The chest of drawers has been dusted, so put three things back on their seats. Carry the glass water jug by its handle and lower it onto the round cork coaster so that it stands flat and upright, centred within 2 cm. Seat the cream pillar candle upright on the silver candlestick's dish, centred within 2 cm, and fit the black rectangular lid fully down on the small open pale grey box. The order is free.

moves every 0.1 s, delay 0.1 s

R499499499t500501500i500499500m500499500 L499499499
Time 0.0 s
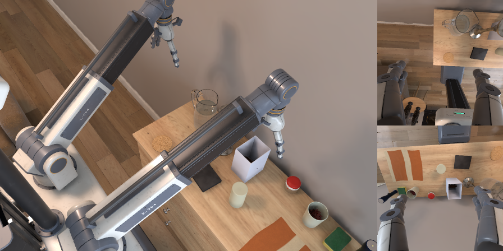C552 R564705399501600501440500580126t500425646i512574647m488574647e543654387 L481704503500600501561500421126t500575645i512426647m488426647e466654485

R497504500500498500500t500505500i500495500m500495500
R494512502500494499500
R488524505501488499500t500504500i500496500m500496500
R483537508501482499500t500506502i500496501m500496501
R479548511501477498500t500501500i500499500m500499500
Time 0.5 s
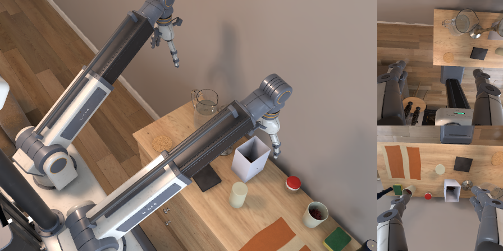C552 R561712401501600501431500572119t500431646i512568647m488568647e540659388 L481704503500600501561500421126t500575645i512426647m488426647e466654485

R477555513500474498500t500505501i500495501m500495501
R475558513500473498500t500498499i500502499m500502499
R475559514500472499500t500504501i500497501m500497501 L499498499
R475559513500472500500t500497499i500502499m500502499
R476559513500472500500
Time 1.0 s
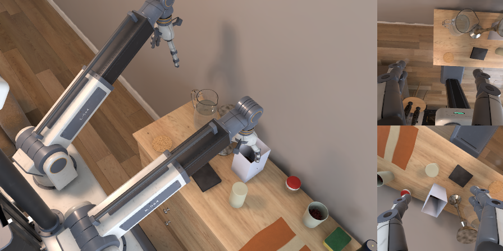C552 R549741408503600502406502534113t500434647i512565648m488565648e528683391 L481704503500600501561500421126t500575645i512426647m488426647e466654485

R475559514499471500500
R475558514499471500500
R475558514499472501500i500501500m500501500
R476558513499472501500
R476558513499472501500
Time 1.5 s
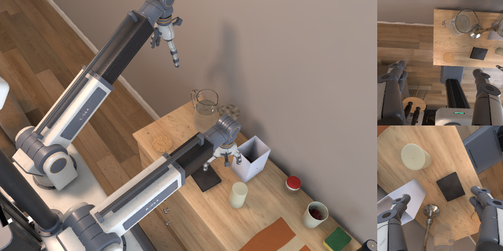C552 R537772415501600501401501484119t500431646i512567647m488567647e518708397 L481704503500600501561500421126t500575645i512426647m488426647e466654485

R477558513500473501500
R481555511500478501500
R487550507500485500500
R493540503500492500500
R497529500
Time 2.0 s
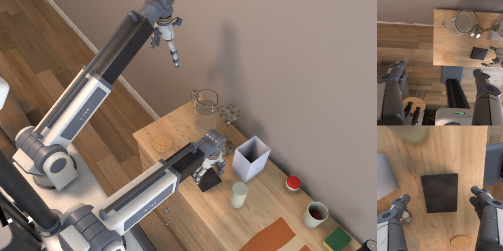C552 R528801421500600500414500448119t500431646i512568647m488568647e511732402 L481704503500600501561500421126t500575645i512426647m488426647e466654485

R499516499
R499506499
hold
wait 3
R500498499
R500497499
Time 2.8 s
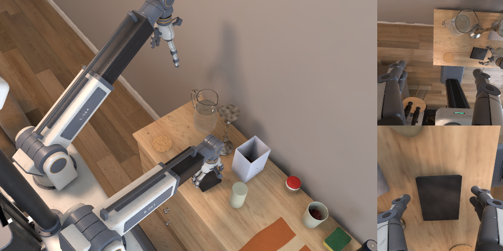C552 R527807421500600500415500448119t500431646i512568647m488568647e510739403 L481704503500600501561500421126t500575645i512426647m488426647e466654485

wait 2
R499499499t500501500
R499500499t500503501i500498501m500498501
R499503500t500507501i500495501m500495501
R499504500t500502500i500499500m500499500
R499505500t500504501i500497501m500497501
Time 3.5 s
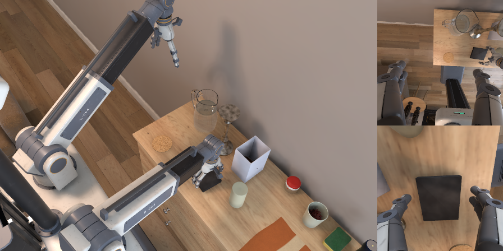C552 R527808421500600500415500448112t500436647i512565647m488565647e510740403 L481704503500600501561500421126t500575645i512426647m488426647e466654485

R499505500t500496499i500502499m500502499
R499505500
R499504500
R500504500
R500505500
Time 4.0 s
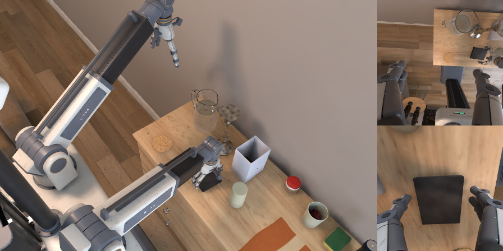C552 R527811421500600500415500448116t500432646i512566647m488566647e510743403 L481704503500600501561500421126t500575645i512426647m488426647e466654485

R500505499
R499505499
R499505499
R499505499
R500504499
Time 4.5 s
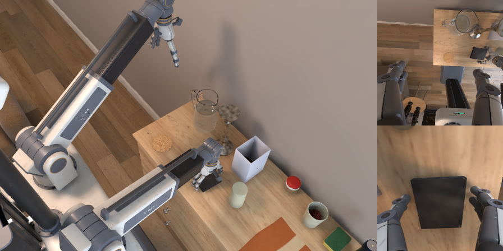C552 R527814421500600500415500448117t500432646i512567647m488567647e511745403 L481704503500600501561500421126t500575645i512426647m488426647e466654485

R500504499
R500504500
R499499499
hold
hold
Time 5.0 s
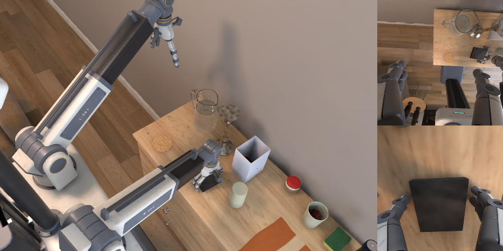C552 R527815421500600500415500448117t500432645i512567646m488567646e511746403 L481704502500600501561500421126t500575645i512426647m488426647e466654485

Rt500501500
hold
R500499500
Rt500503500i500498500m500498500
Rt500505500i500494500m500494500
hold
Rt500504500i500494500m500494500
Ri500494500m500494500
Rt500503500i500494500m500494500
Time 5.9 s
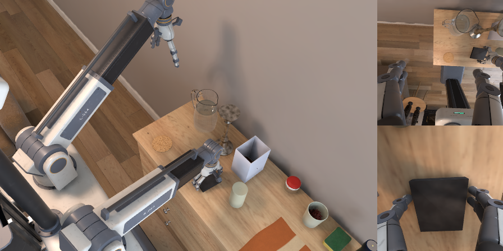C552 R527815421500600500415500448107t500436645i512561646m488561646e511746403 L481704503500600501561500421126t500575645i512426647m488426647e466654485

Rt500503500i500494500m500494500
Rt500504501i500493501m500493501
Rt500504501i500493501m500493501
Rt500500501
Rt500503501i500497501m500497501
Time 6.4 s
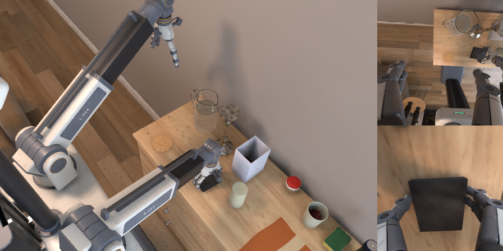C552 R527815421500600500415500448098t500439646i512554646m488554646e511746403 L481704503500600501561500421126t500575645i512426647m488426647e466654485

Rt500508501i500494501m500494501
Rt500514501i500491501m500491501
Ri500490501m500490501
Ri500488500m500488500
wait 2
R499492499t500512501
R500482500500501499500
R501471500500507499500
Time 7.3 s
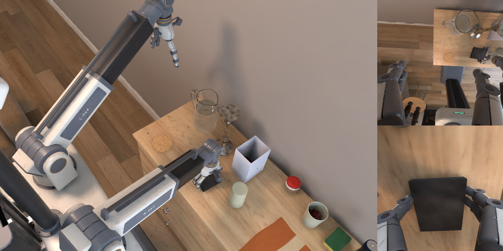C552 R527813421500600500415500448094t500441646i512553646m488553646e510743403 L481704503500600501561500421126t500575645i512426647m488426647e466654485

R502464500500514500500
R503457500500521500500
R504454501500525500500
R505453501500528500500
R505453500500528500500
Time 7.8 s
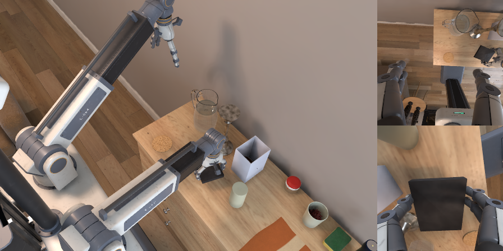C552 R529796422500600500404500472094t500441646i512553646m488553646e511730403 L481704503500600501561500421126t500575645i512426647m488426647e466654485

R505452500500528500500
R505453501499528500500
R507455502499528500500
R511459503500528500500
R520466505500528500500
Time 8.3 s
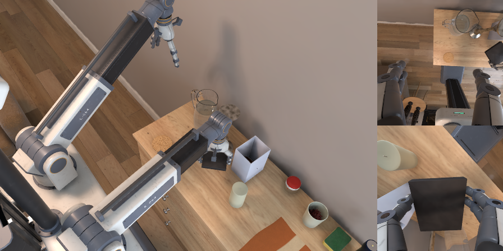C552 R532771422500600499403500526094t500441646i512553646m488553646e515708405 L481704503500600501561500421126t500575645i512426647m488426647e466654485

R529475508500526500500
R537486511500523500500
R540496511500519500500
R542502512500516500500
R542504511500515500500
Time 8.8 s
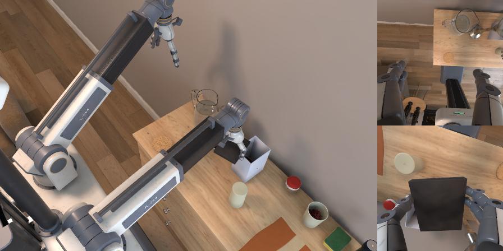C552 R549763427499600499422500563094t500441646i512553646m488553646e533703411 L481704503500600501561500421126t500575645i512426647m488426647e466654485

R541505511500514500500
R538505510500513499500
R531504509500511499500
R521502506500508499500
R511500502
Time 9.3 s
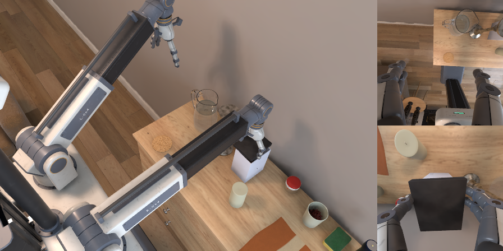C552 R567765432499600499437500578094t500441646i512553646m488553646e548705417 L482704503500600501561500421126t500575645i512426647m488426647e466654485

hold
hold
hold
R499498500
hold
R499498500
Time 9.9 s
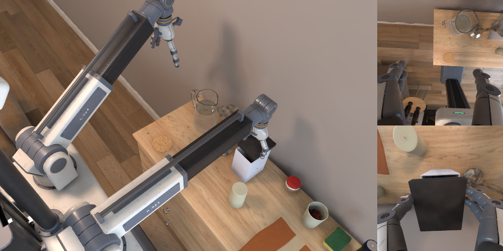C552 R570766433499600499440500580094t500441646i512553646m488553646e550705418 L481704503500600501561500421126t500575645i512426647m488426647e466654485

R499498500
hold
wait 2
R495504496505501500500
R492509493509502499500
R493510492510501499500
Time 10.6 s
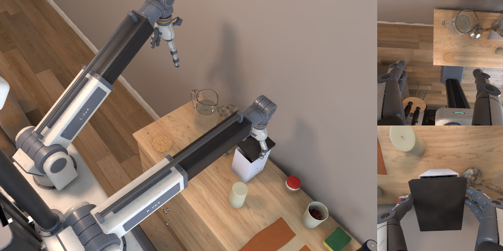C552 R569768432500600505441496580094t500441646i512553646m488553646e548707414 L481704503500600500561500421126t500575645i512426647m488426647e466654485

R496509495508500500500
R499509497
R500508498
R501504501
R502501502499500501500
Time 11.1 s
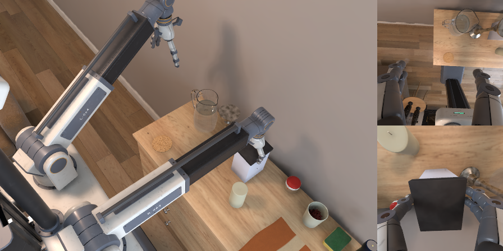C552 R568772432500599512441490580094t500441646i512553646m488553646e548711409 L481704503500600501561500421126t500575645i512426647m488426647e466654485

R502501502498500503500
R501501502496500505500
R499501502
R497500503498500501500
R496501502497500498500
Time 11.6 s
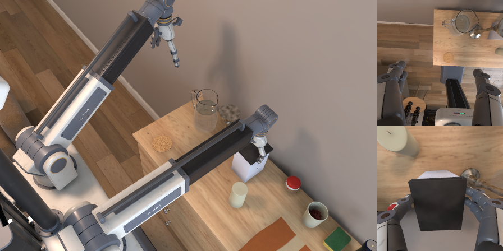C552 R569773433495600507441491580094t500441646i512553646m488553646e551712413 L481704503500600501561500421126t500575645i512426647m488426647e466654485

R497502501495500496500
R498504500495500496500
R498504500496500496500
R499504499
R499503499499500499500
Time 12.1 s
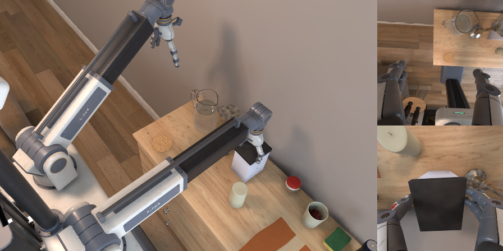C552 R568776433500600500441500581094t500441646i512553646m488553646e548713417 L481704503500600501561500421126t500575645i512426647m488426647e466654485

R500502499
hold
hold
hold
R499498499
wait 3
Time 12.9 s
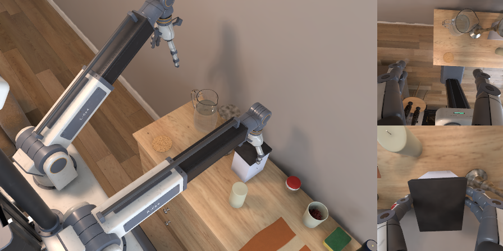C552 R568776433500600500441500581095t500440646i512553646m488553646e548714417 L481704503500600501561500421126t500575645i512426647m488426647e466654485

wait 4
Rt500509501i500493501m500493501
Rt500503500i500498500m500498500
Rt500499500i500501500m500501500
Rt500498500i500502500m500502500
Rt500497500i500503500m500503500
Rt500496500i500505500m500505500
Rt500494500i500509500m500509500
Rt500498500
hold
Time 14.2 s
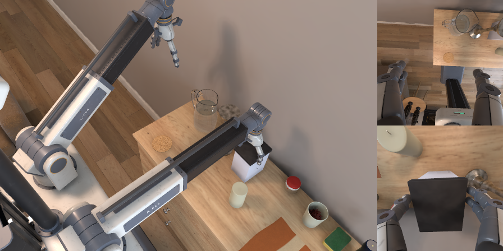C552 R568776433501600500441500581109t500434645i512560646m488560646e548714417 L481704503500600501561500421126t500575645i512426647m488426647e466654485

hold
Rt500501500
hold
R499496499
R497490497
R494483493501499500500t500506500i500494500m500494500
R490477483503495500500
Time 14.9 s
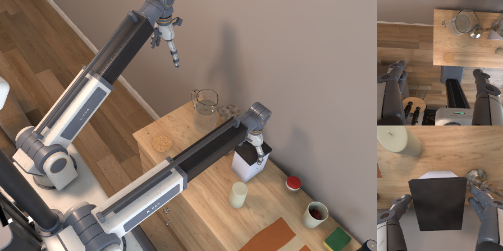C552 R568775433501600500441500581112t500434645i512564646m488564646e547713417 L481704503500600501561500421126t500575645i512426647m488426647e466654485

R486478471507491498500i500495500m500494500
R484492455513484496500t500502500i500496500m500496500
R483509443517479493500t500502500
R483518436517478490500t500502500
R483519437516480488500t500501501i500497501m500497501
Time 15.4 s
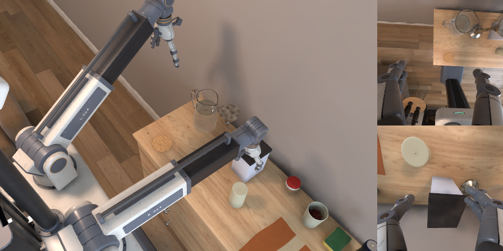C552 R560771413506598520423492563098t500441645i512557646m488557646e533712383 L481704503500600500561500421126t500575645i512426647m488426647e466654485

R484517442513484487500t500505501i500494501m500495501
R486514449510488487500t500501500i500500501m500501500
R489511462506491490500i500502500m500502500
R492507475504495493500
R496503488502498496500i500501499
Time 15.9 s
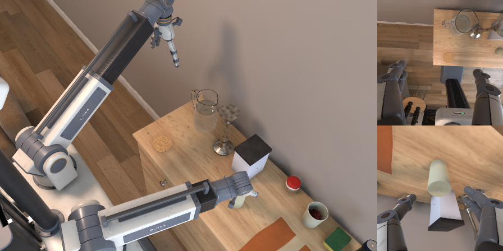C552 R554778389518590540409499542095t500443646i512555647m488556647e519721355 L481704502500600500561500421126t500575645i512426647m488426647e466654485

hold
hold
hold
hold
hold
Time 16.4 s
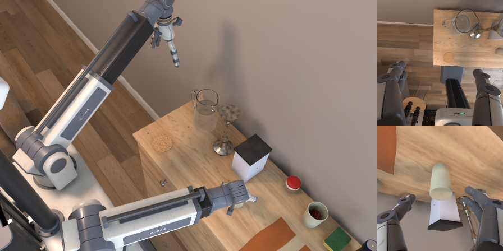C552 R553779387519589541409501541095t500443645i512556646m488556647e518722354 L481704502500600501561500421126t500575645i512426647m488426647e466654485

R500499499
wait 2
R499500500t500502500i500499500
R500506503t500505500i500495500m500496500
R502513507t500505500i500495500
R504522511i500496500m500496500
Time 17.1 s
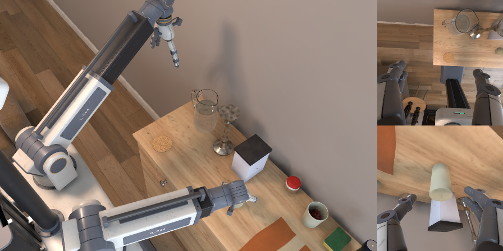C552 R554781388519589541409501541090t500446645i512553646m488554647e518722354 L481704503500600501561500421126t500575645i512426647m488426647e466654485

R505527514t500501500i500499500m500501500
R505527514t500502500i500496500m500497500
R505524512t500501500i500499500
R504521509t500504500i500495500m500496500
R502516508t500511500i500491500m500491500
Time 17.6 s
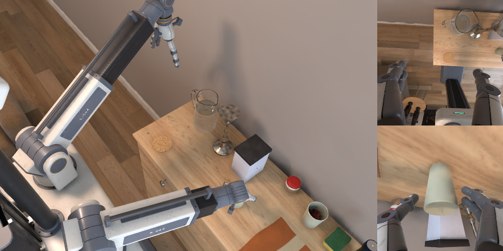C552 R557794394519589541409501541083t500449645i512549646m488550647e522733359 L481704503500600501561500421126t500575645i512426647m488426647e466654485

R501508505t500499500i500501500m500500499
R500502501t500496500m500502500
Rm500504500
Rt500503500i500495500m500495500
Rt500506500i500495500m500495500
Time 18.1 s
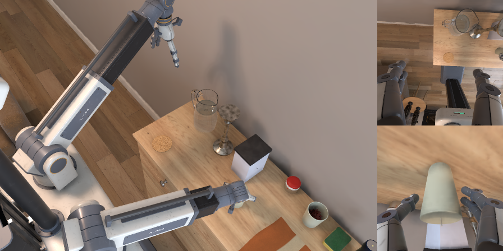C552 R557798396519589541409501541082t500449646i512549646m488549647e523737361 L481704503500600501561500421126t500575645i512426647m488426647e466654485

Rt500506500i500495500m500495500
Ri500495500m500495500
Ri500495500m500495500
Rt500502500i500495500m500495500
Rt500504500i500495500m500495500
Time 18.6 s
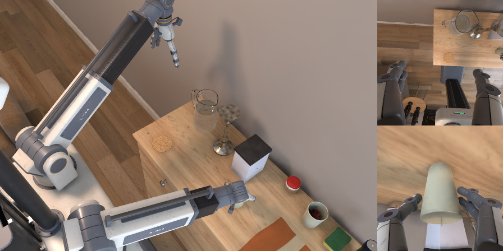C552 R557798396519589541409501541067t500456646i512541646m488541647e523737361 L481704503500600501561500421126t500575645i512426647m488426647e466654485

Rt500505500i500495500m500495500
Rt500505500i500499500m500495500
Rt500505500i500501500m500500499
Rt500503500i500497500m500498500
Rt500509499i500491499m500492499
Rt500516497i500486498m500486498
Rt500518496i500486497m500485497
Rt500519496i500485497m500484497
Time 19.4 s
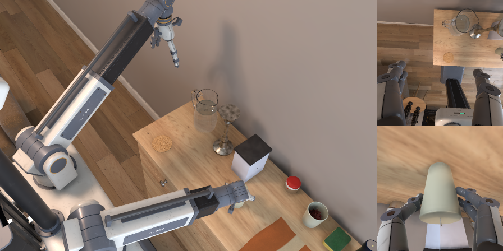C552 R557798396519589541409501541056t500462645i512536646m488536646e523737361 L481704503500600501561500421126t500575645i512426647m488426647e466654485

hold
Ri500485498
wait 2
R499489499
R499478501
R498464507500499500500
R497453514
R496444521500498500500
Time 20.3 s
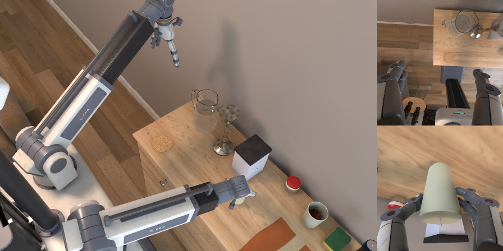C552 R557788398519589541409501541056t500462645i512536647m488536646e522731362 L482704503500600501561500421126t500575645i512426647m488426647e466654485

R495440527500497500500
R496438530500497500500
R496438531500497500500
R496437530
R495437530501498500500
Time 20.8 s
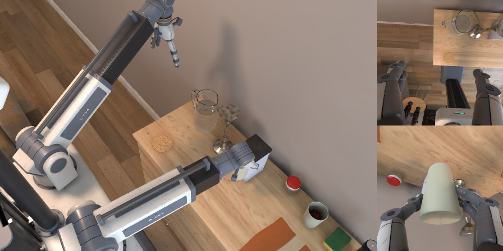C552 R555759412517590541407501537056t500462645i512536647m488536646e523708373 L482704503500600501561500421126t500575645i512426647m488426647e466654485

R495437530501497500500
R495439531501497500500
R495444534500498500500
R494451538500498500500
R494467542501498500500
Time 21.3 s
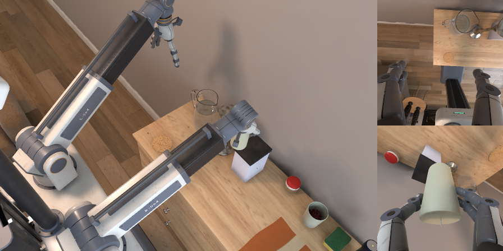C552 R553727431515590542405501533056t500462645i512536647m488536646e524679391 L481704503500600501561500421126t500575645i512426647m488426647e466654485

R493483545
R493498546
R493505546
R493508545
R493507543
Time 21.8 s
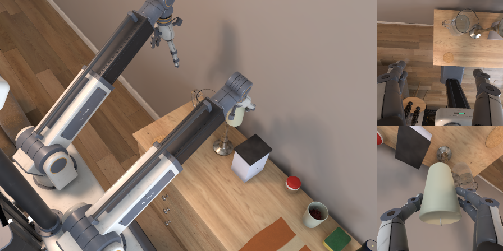C552 R550726455515589543405500532056t500462645i512536647m488536646e523677412 L481704503500600501561500421126t500575645i512426647m488426647e466654485

R494506535
R496504525
R497501512
hold
R499497499
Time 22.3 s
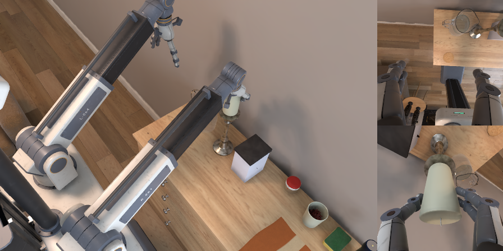C552 R548729467515589543405500532056t500462645i512536647m488536646e523679422 L481704503500600501561500421126t500575645i512426647m488426647e466654485

hold
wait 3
R500497497
hold
hold
hold
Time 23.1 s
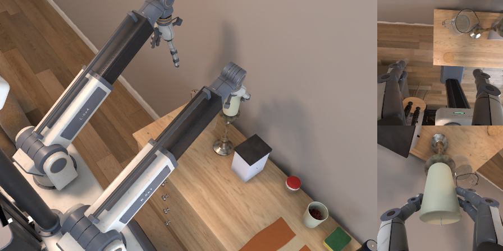C552 R549728466515589543405500532056t500462645i512536647m488536646e523679422 L481704503500600501561500421126t500575645i512426647m488426647e466654485

R499498499
R498500499
R498502498
R498503498
R499502498
R499502499
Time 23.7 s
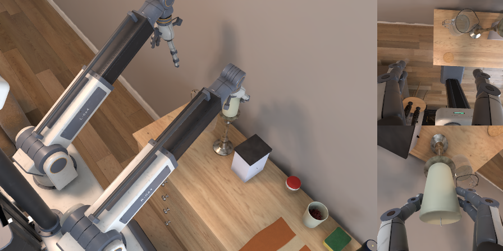C552 R548730466515589543405500532056t500462645i512536647m488536646e523681421 L481704503500600501561500421126t500575645i512426647m488426647e466654485

R499502499
R499502499
R499497499
hold
hold
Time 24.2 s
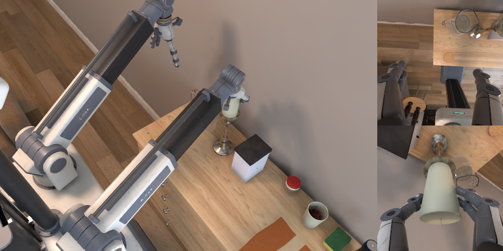C552 R548731466515589543405500532056t500462645i512536647m488536646e523681422 L481704503500600500561500421126t500575645i512426647m488426647e466654485

hold
R499498498
hold
R499499499t500514497i500489498m500489498
Rt500505500i500496500m500496500
Rt500499500i500501500m500501500
Rt500498500i500502500m500502500
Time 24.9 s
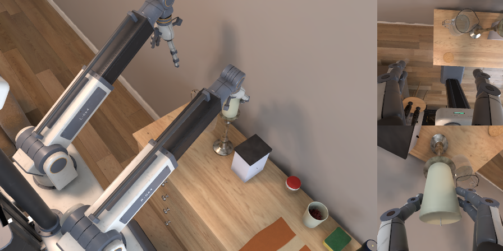C552 R548731466515589543405500532057t500462645i512537647m488536646e522682422 L481704503500600501561500421126t500575645i512426647m488426647e466654485

Rt500497500i500503500m500503500
Rt500496500i500504500m500504500
Rt500491500i500509500m500510500
Rt500493500
Ri500506500
hold
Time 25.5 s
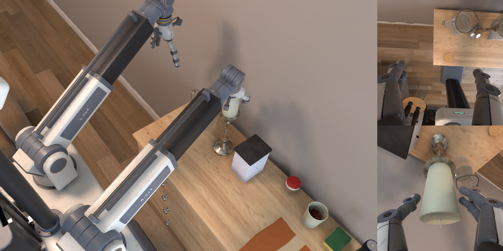C552 R548731466515589543405500532077t500452646i512546647m488546647e522682422 L481704503500600500561500421126t500575645i512426647m488426647e466654485

R499497498t500497500i500504500m500504500
R498491495t500489500i500511500m500511500
R497483491t500490500i500510500m500510500
R495473487
R495468483
R499469477501505499500
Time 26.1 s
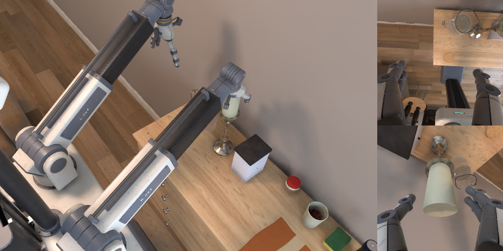C552 R547723463515589543405500532099t500441646i512558647m488558647e521674417 L481704503500600500561500421126t500575645i512426647m488426647e466654485

R504475473503511497500
R507483475508518495500
R510491479511522493500
R518505473509522494500
R526517465505520497500
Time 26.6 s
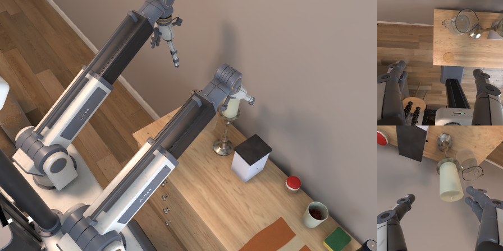C552 R551715451533582546417502555099t500441646i512558647m488558647e514673404 L481704503500600500561500421126t500575645i512426647m488426647e466654485

R531525459502517500500
R531526459500515501500
R527525463500512501500
R523521468499510501500
R517516475499507501500
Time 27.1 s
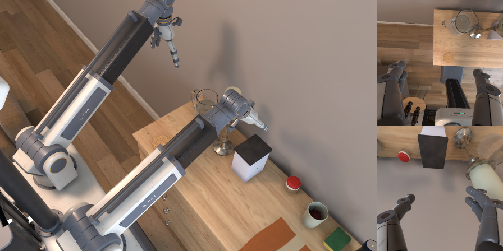C552 R565726434543581539433500574099t500441646i512558647m488558647e519683394 L481704503500600501561500421126t500575645i512426647m488426647e466654485

R513511482499505501500
R506506490
R502501496
hold
hold
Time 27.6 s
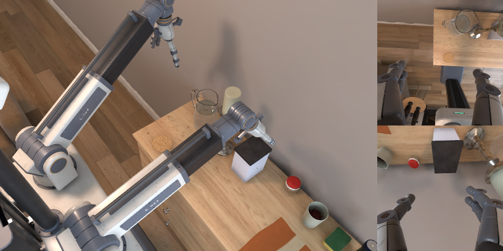C552 R571732426545582535439500579099t500441646i512558647m488558647e523687390 L481704503500600501561500421126t500575645i512426647m488426647e466654485

hold
hold
R499498500
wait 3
L499503499499504494500t500492500i500509500m500509500
L500509499499509488500t500488500i500512500m500512500
L499514500499514481500t500489500i500511500m500511500
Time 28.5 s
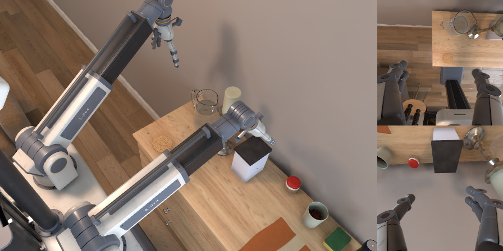C552 R571732426545582535439500579099t500441646i512558647m488558647e523687390 L482706503508600499556495417116t500568646i512434647m488434647e462656485

L500516500500516475500t500491500i500511500m500511500
L500515500501516471500t500493500i500511500m500511500
L501513499503515469500t500494500i500511500m500511500
L501511499505513468500t500494500i500511500m500511500
L501510499506510467500t500494500i500511500m500511500
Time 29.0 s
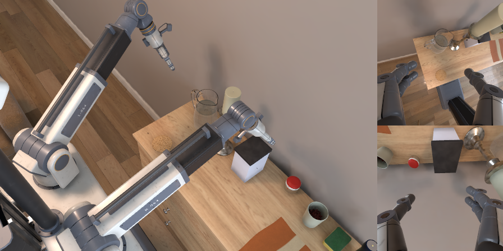C552 R571732426545582535439500579099t500441646i512558647m488558647e523687390 L484713503553585494524478405088t500556646i512451647m488451647e440671486

L501509500506507467500t500493500i500511500m500511500
L502509500507504467500t500492500i500511500m500511500
L502510499507501466500t500491500i500505500m500505500
R499499499 L503512498507497466500t500491500i500505500m500505500
L504517498506492467500t500491500i500504500m500504500
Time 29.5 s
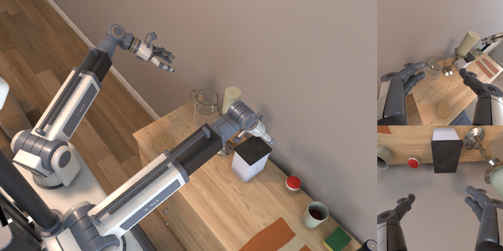C552 R571732426545582535439500579099t500441646i512558647m488558647e523687390 L486718503591542498506482402064t500544646i512463647m488463647e421697481

L505523498504488469500t500490500
L505533498501483472500t500495499i500506499m500506499
L506544498498479477500i500501500m500501500
L506555498494477485500t500498500
L506562499492478492500i500499500m500499500
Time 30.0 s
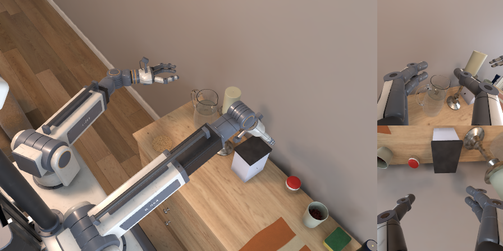C552 R571732426545582535439500579099t500441646i512558647m488558647e523687390 L490736503596500527527475407051t500536645i512467647m488467647e420731464

L505565498491481498500
L505565497491484503500
L507562499491487505500
L510558502492490506500
L515549507494493506500
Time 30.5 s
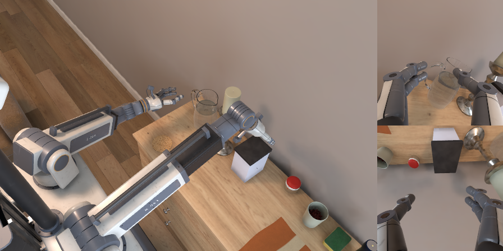C552 R571732426545582535439500579099t500441646i512558647m488558647e523687390 L493766504586507550549464421049t500534646i512467647m488467647e426749454

L519539511496496504500
L519526512498498502500
L516515510
L509506505
hold
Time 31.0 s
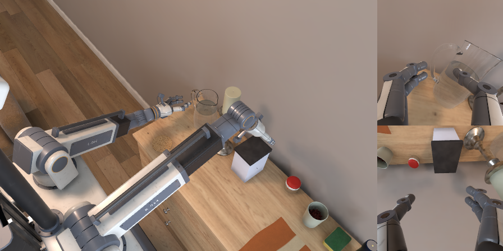C552 R571732426545582535439500579099t500441646i512558647m488558647e523687390 L501783509583513554555463425049t500534646i512467647m488467647e436761458

L500498499
hold
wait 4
L499498499
L498497499
hold
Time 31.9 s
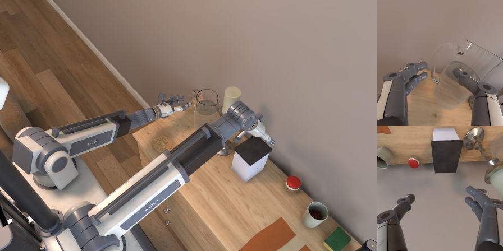C552 R571732426545582535439500579099t500441646i512558647m488558647e523687390 L502783509583514554555463425049t500534646i512467647m488467647e437762459

L499498500
hold
L501499501
L505497506500501500500
L510496512501502499500
L512500519502502496500
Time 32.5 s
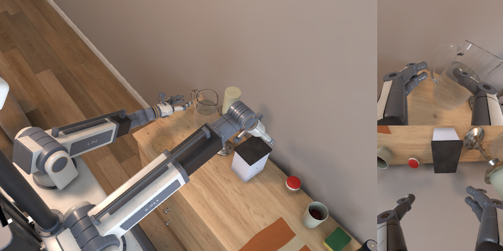C552 R571732426545582535439500579099t500441646i512558647m488558647e523687390 L503782511583514553554463425049t500534646i512467647m488467647e439762461

L514506522504501494500
L514508523504500493500
L515507522504500493500t500495500i500504500m500504500
L514504519502500493500i500505500m500505500
L513503516500500493500t500494500i500505500m500505500
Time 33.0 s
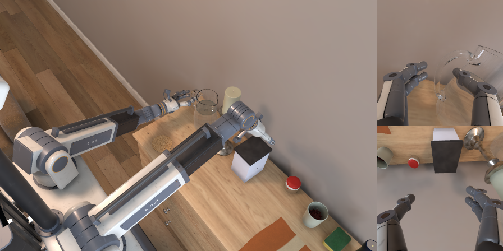C552 R571732426545582535439500579099t500441646i512558647m488558647e523687390 L511785522585502553549462422046t500532646i512469647m488469647e446772473

L512501512499500493500t500494500i500505500m500505500
L510499509498500494500t500494500i500505500m500505500
L508498506497500494500t500494500i500505500m500505500
L507497504497500494500t500494500i500505500m500505500
L505497502498500494500t500494500i500505500m500505500
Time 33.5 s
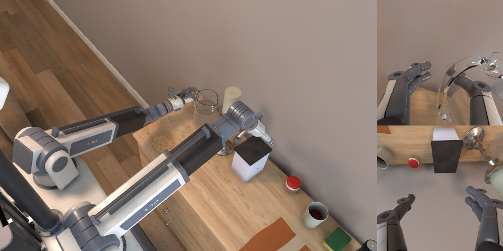C552 R571732426545582535439500579099t500441646i512558647m488558647e523687390 L516785527585495553545455423031t500524646i512476647m488476647e450776477

L504496501498500494500t500494500i500505500m500505500
L503495499498500494500t500494500i500505500m500505500
L502495498498501494500t500494500i500505500m500505500
L501495497498501494500t500494500i500505500m500505500
L500495497497501494500t500494500i500505500m500505500
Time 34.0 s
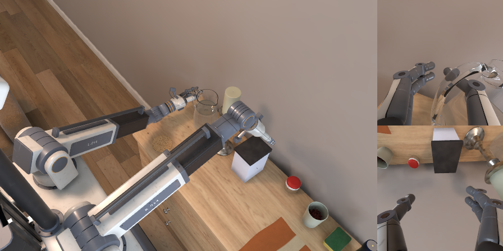C552 R571732426545582535439500579099t500441646i512558647m488558647e523687390 L518784528584488552539447425014t500514646i512483647m488483647e453778478

L501494497497501494500t500494500i500505500m500505500
L501494497498501494500t500495500i500505500m500505500
L501494497498501495500i500505500m500505500
L501494497498501495500i500505500m500505500
L500493498498501494500i500505500m500505500
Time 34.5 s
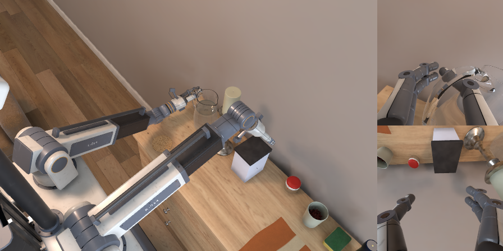C552 R571732426545582535439500579099t500441646i512558647m488558647e523687390 L519782527584482552533440427000t500506646i512490647m488490647e454780478

L500494498498500494500t500497498i500502499m500502499
L500496499498500496500t500490495i500507497m500507497
L499496499t500483491i500512494m500512494
Lt500483491i500513494m500513494
Lt500491495i500507497m500507497
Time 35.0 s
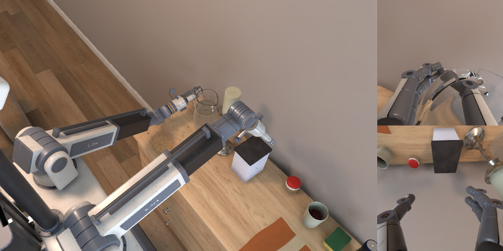C552 R571732426545582535439500579099t500441646i512558647m488558647e523687390 L519780526583477552527436428000t500501644i512496645m488496645e455780477

L498498500499501499500t500498499i500501499m500501499
L499500500491503495500t500501500i500499500m500499500
L499501501483504490500t500501500i500499500m500499500
L499500501480505487500
L499497501482505488500
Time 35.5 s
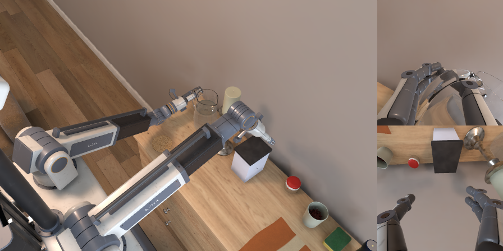C552 R571732426545582535439500579099t500441646i512558647m488558647e523687390 L520781526583478551521427435000t500503644i512494646m488494646e455781477

L498490501488503492500t500490496i500507497m500508497
L498482500493502496500t500483491i500513494m500516493
L497475497495503497500t500482489i500516492m500520491
L496473493494506497500
L493478489494510497500t500486491
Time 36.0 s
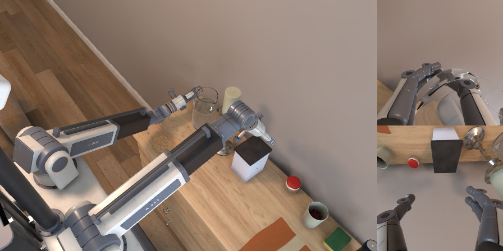C552 R571732426545582535439500579099t500441646i512558647m488558647e523687390 L519777526584476549509417444000t500497642i512495646m488491646e453777478

L491481485494513498500m500518493
L488489483494516499500
L487492481494517499500
L486496481493518499500
L487495480493518499500
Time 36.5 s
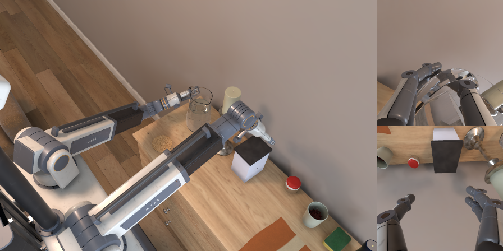C552 R571732426545582535439500579099t500441646i512558647m488558647e523687390 L515773518593477530497417444000t500497642i512495645m488491646e445774481

L487495481494518499500
L487495481494518500500
L487496481494518500500
L488495481493518500500
L488496480493518501500
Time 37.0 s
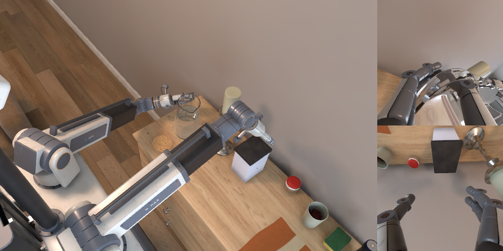C552 R571732426545582535439500579099t500441646i512558647m488558647e523687390 L508773508597477500480417447000t500497642i512495645m488491646e437775488

L488495481494518501500
L488496481494518502500
L488495481494518502500
L488495480494518502500
L488495480495518503500
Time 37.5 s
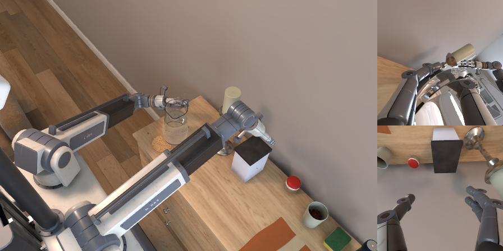C552 R571732426545582535439500579099t500441646i512558647m488558647e523687390 L502773498593477470465417456000t500497642i512495645m488491646e435775495

L489496481495518503500
L490496482495517503500
L491496484495515503500
L493495487495511504500
L497496492496507504500
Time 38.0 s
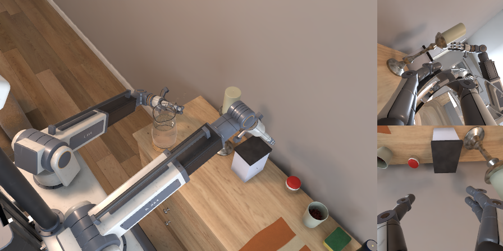C552 R571732426545582535439500579099t500441646i512558647m488558647e523687390 L495774488579476443453417470000t500497642i512495645m488491646e437776502

hold
hold
L500495498
hold
hold
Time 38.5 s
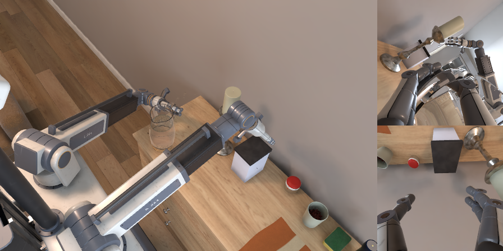C552 R571732426545582535439500579099t500441646i512558647m488558647e523687390 L494774487576476440451417472000t500497642i512495645m488491646e438777503

hold
L499496498
L498498498496500504500
L497500498
L497500498495500503500
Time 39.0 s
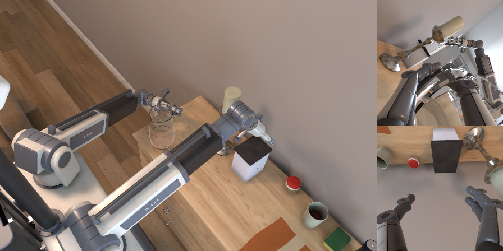C552 R571732426545582535439500579099t500441646i512558647m488558647e523687390 L494774487576475440451418472000t500497642i512495645m488491646e437777503

L497500498495500503500
L496500498495500503500
L497501498
L498501498495500506500
L500501498495500507500
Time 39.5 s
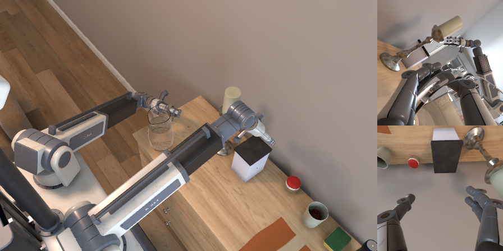C552 R571732426545582535439500579099t500441646i512558647m488558647e523687390 L492777487575472441448419473000t500497642i512495645m488491646e437782502

L500500498495500507500
L500500498495500507500
L500500498
L500501498495500506500
L500501498
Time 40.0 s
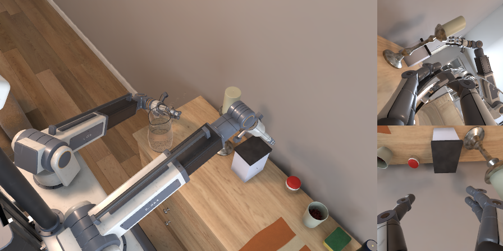C552 R571732426545582535439500579099t500441646i512558647m488558647e523687390 L492780487576473441451417475000t500497642i512495645m488491646e436783502

L500500498
L500495498
hold
hold
hold
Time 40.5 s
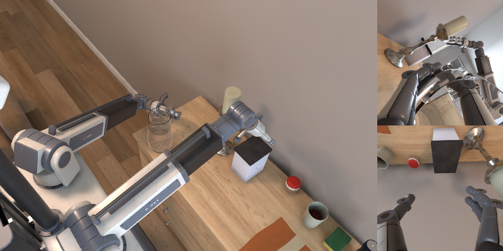C552 R571732426545582535439500579099t500441646i512558647m488558647e523687390 L493781487576473441452416476000t500497642i512495645m488492646e436784502

hold
hold
L499495498497500504500
L499495498498500503500
L499495498499500502500
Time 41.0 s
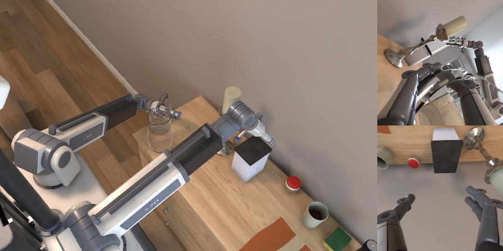C552 R571732426545582535439500579099t500441646i512558647m488558647e523687390 L492780487576473441451417475000t500497642i512495645m488492646e436784502

L499496498500500501500
L499495498506498499500
L498494498512496496500
L497493498516495494500
L496497498521495489500i500514493
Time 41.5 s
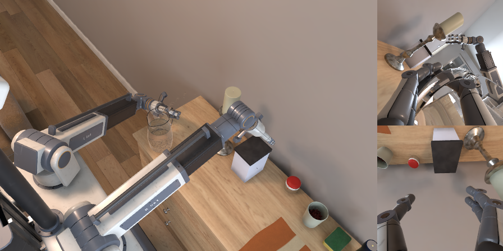C552 R571732426545582535439500579099t500441646i512558647m488558647e523687390 L492779486576474441445425463000t500497642i512495645m488494646e435782502

L497501498517497491500t500498497i500504497m500506497
L499503500511498496500t500514502i500487501m500487501
L501504501507498500500t500532503i500480501m500476501
L501504501507498500500i500474502m500478501
L501503501507499500500t500523502i500481501m500483501
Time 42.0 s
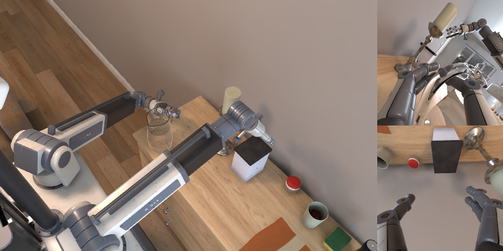C552 R571732426545582535439500579099t500441646i512558647m488558647e523687390 L491780487577480439441441445008t500511644i512486646m488484646e435781503

L501503501507499500500t500512500m500491500
L501502501507499500500t500508500
L501503501507499499500
L501502501507499499500
L500502501507499499500
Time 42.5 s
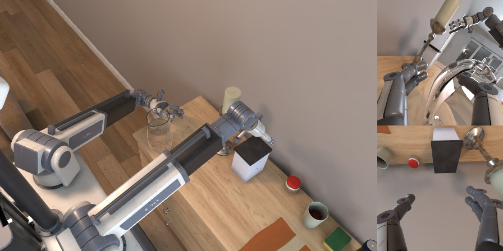C552 R571732426545582535439500579099t500441646i512558647m488558647e523687390 L492783488578487438441449437051t500535645i512467647m488467647e435779504

L499501502507499500500
L498501502507499500500
L496500503507498499500t500499500
L493500504507499499500
L490499505507499499500t500498500
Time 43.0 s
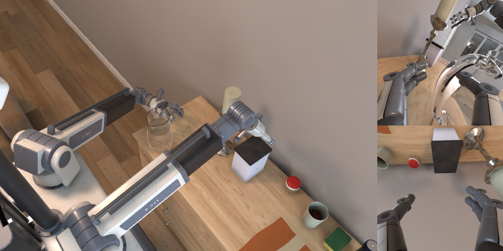C552 R571732426545582535439500579099t500441646i512558647m488558647e523687390 L491784489579494439442458430051t500536645i512467647m488467647e433777506

L488498506507499500500
L485497506507499500500t500499500
L482496506507500501500
L477494506506500503500
L474491505505500505500
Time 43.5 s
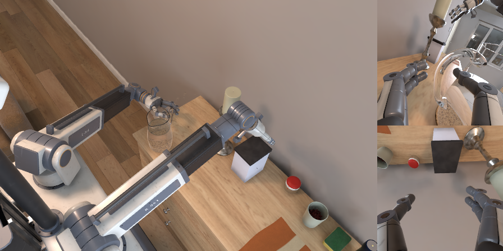C552 R571732426545582535439500579099t500441646i512558647m488558647e523687390 L484784493579502439443467425050t500534645i512467647m488467647e426772508

L472489505505500506500
L474488505505501506500
L483489511503501504500
L494490517
L501485524
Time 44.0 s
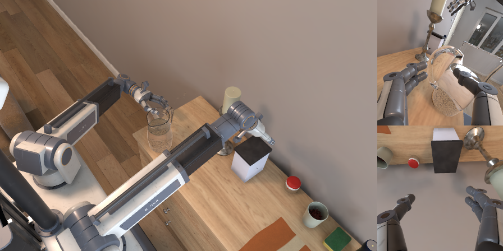C552 R571732426545582535439500579099t500441646i512558647m488558647e523687390 L473780496579512439446467423050t500534645i512467647m488467647e418763510

L504478528
L505478525
L504482518
L502490509
hold
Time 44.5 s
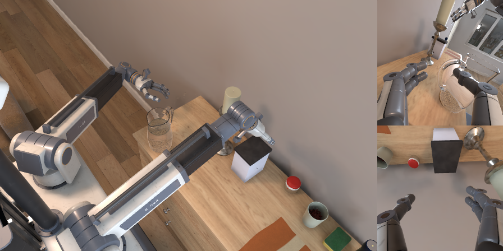C552 R571732426545582535439500579099t500441646i512558647m488558647e523687390 L475772508578513439445467423050t500534645i512467647m488467647e420757522

L500498499500499500500
hold
hold
hold
L499499499
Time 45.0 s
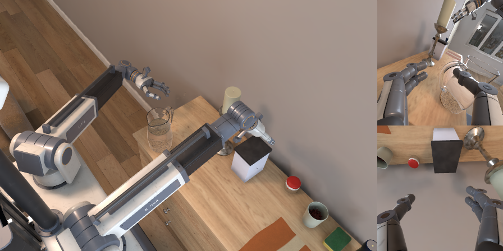C552 R571732426545582535439500579099t500441646i512558647m488558647e523687390 L475771509579513440446467423050t500534645i512467647m488467647e420756522

hold
hold
hold
hold
hold
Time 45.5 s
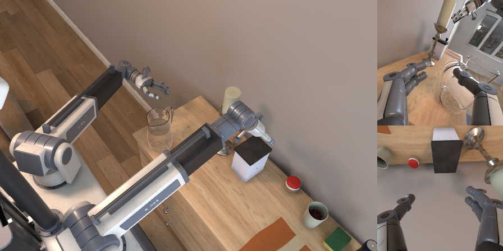C552 R571732426545582535439500579099t500441646i512558647m488558647e523687390 L475771509579513440446467423050t500534645i512467647m488467647e420756522

hold
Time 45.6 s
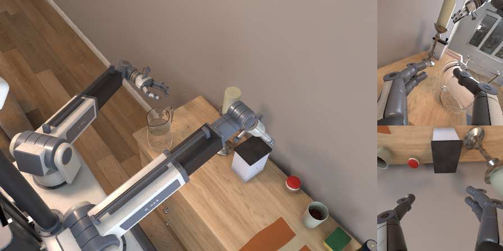C552 R571732426545582535439500579099t500441646i512558647m488558647e523687390 L475771509579513440446467423050t500534645i512467647m488467647e420756522

hold
hold
hold
hold
hold
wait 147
done
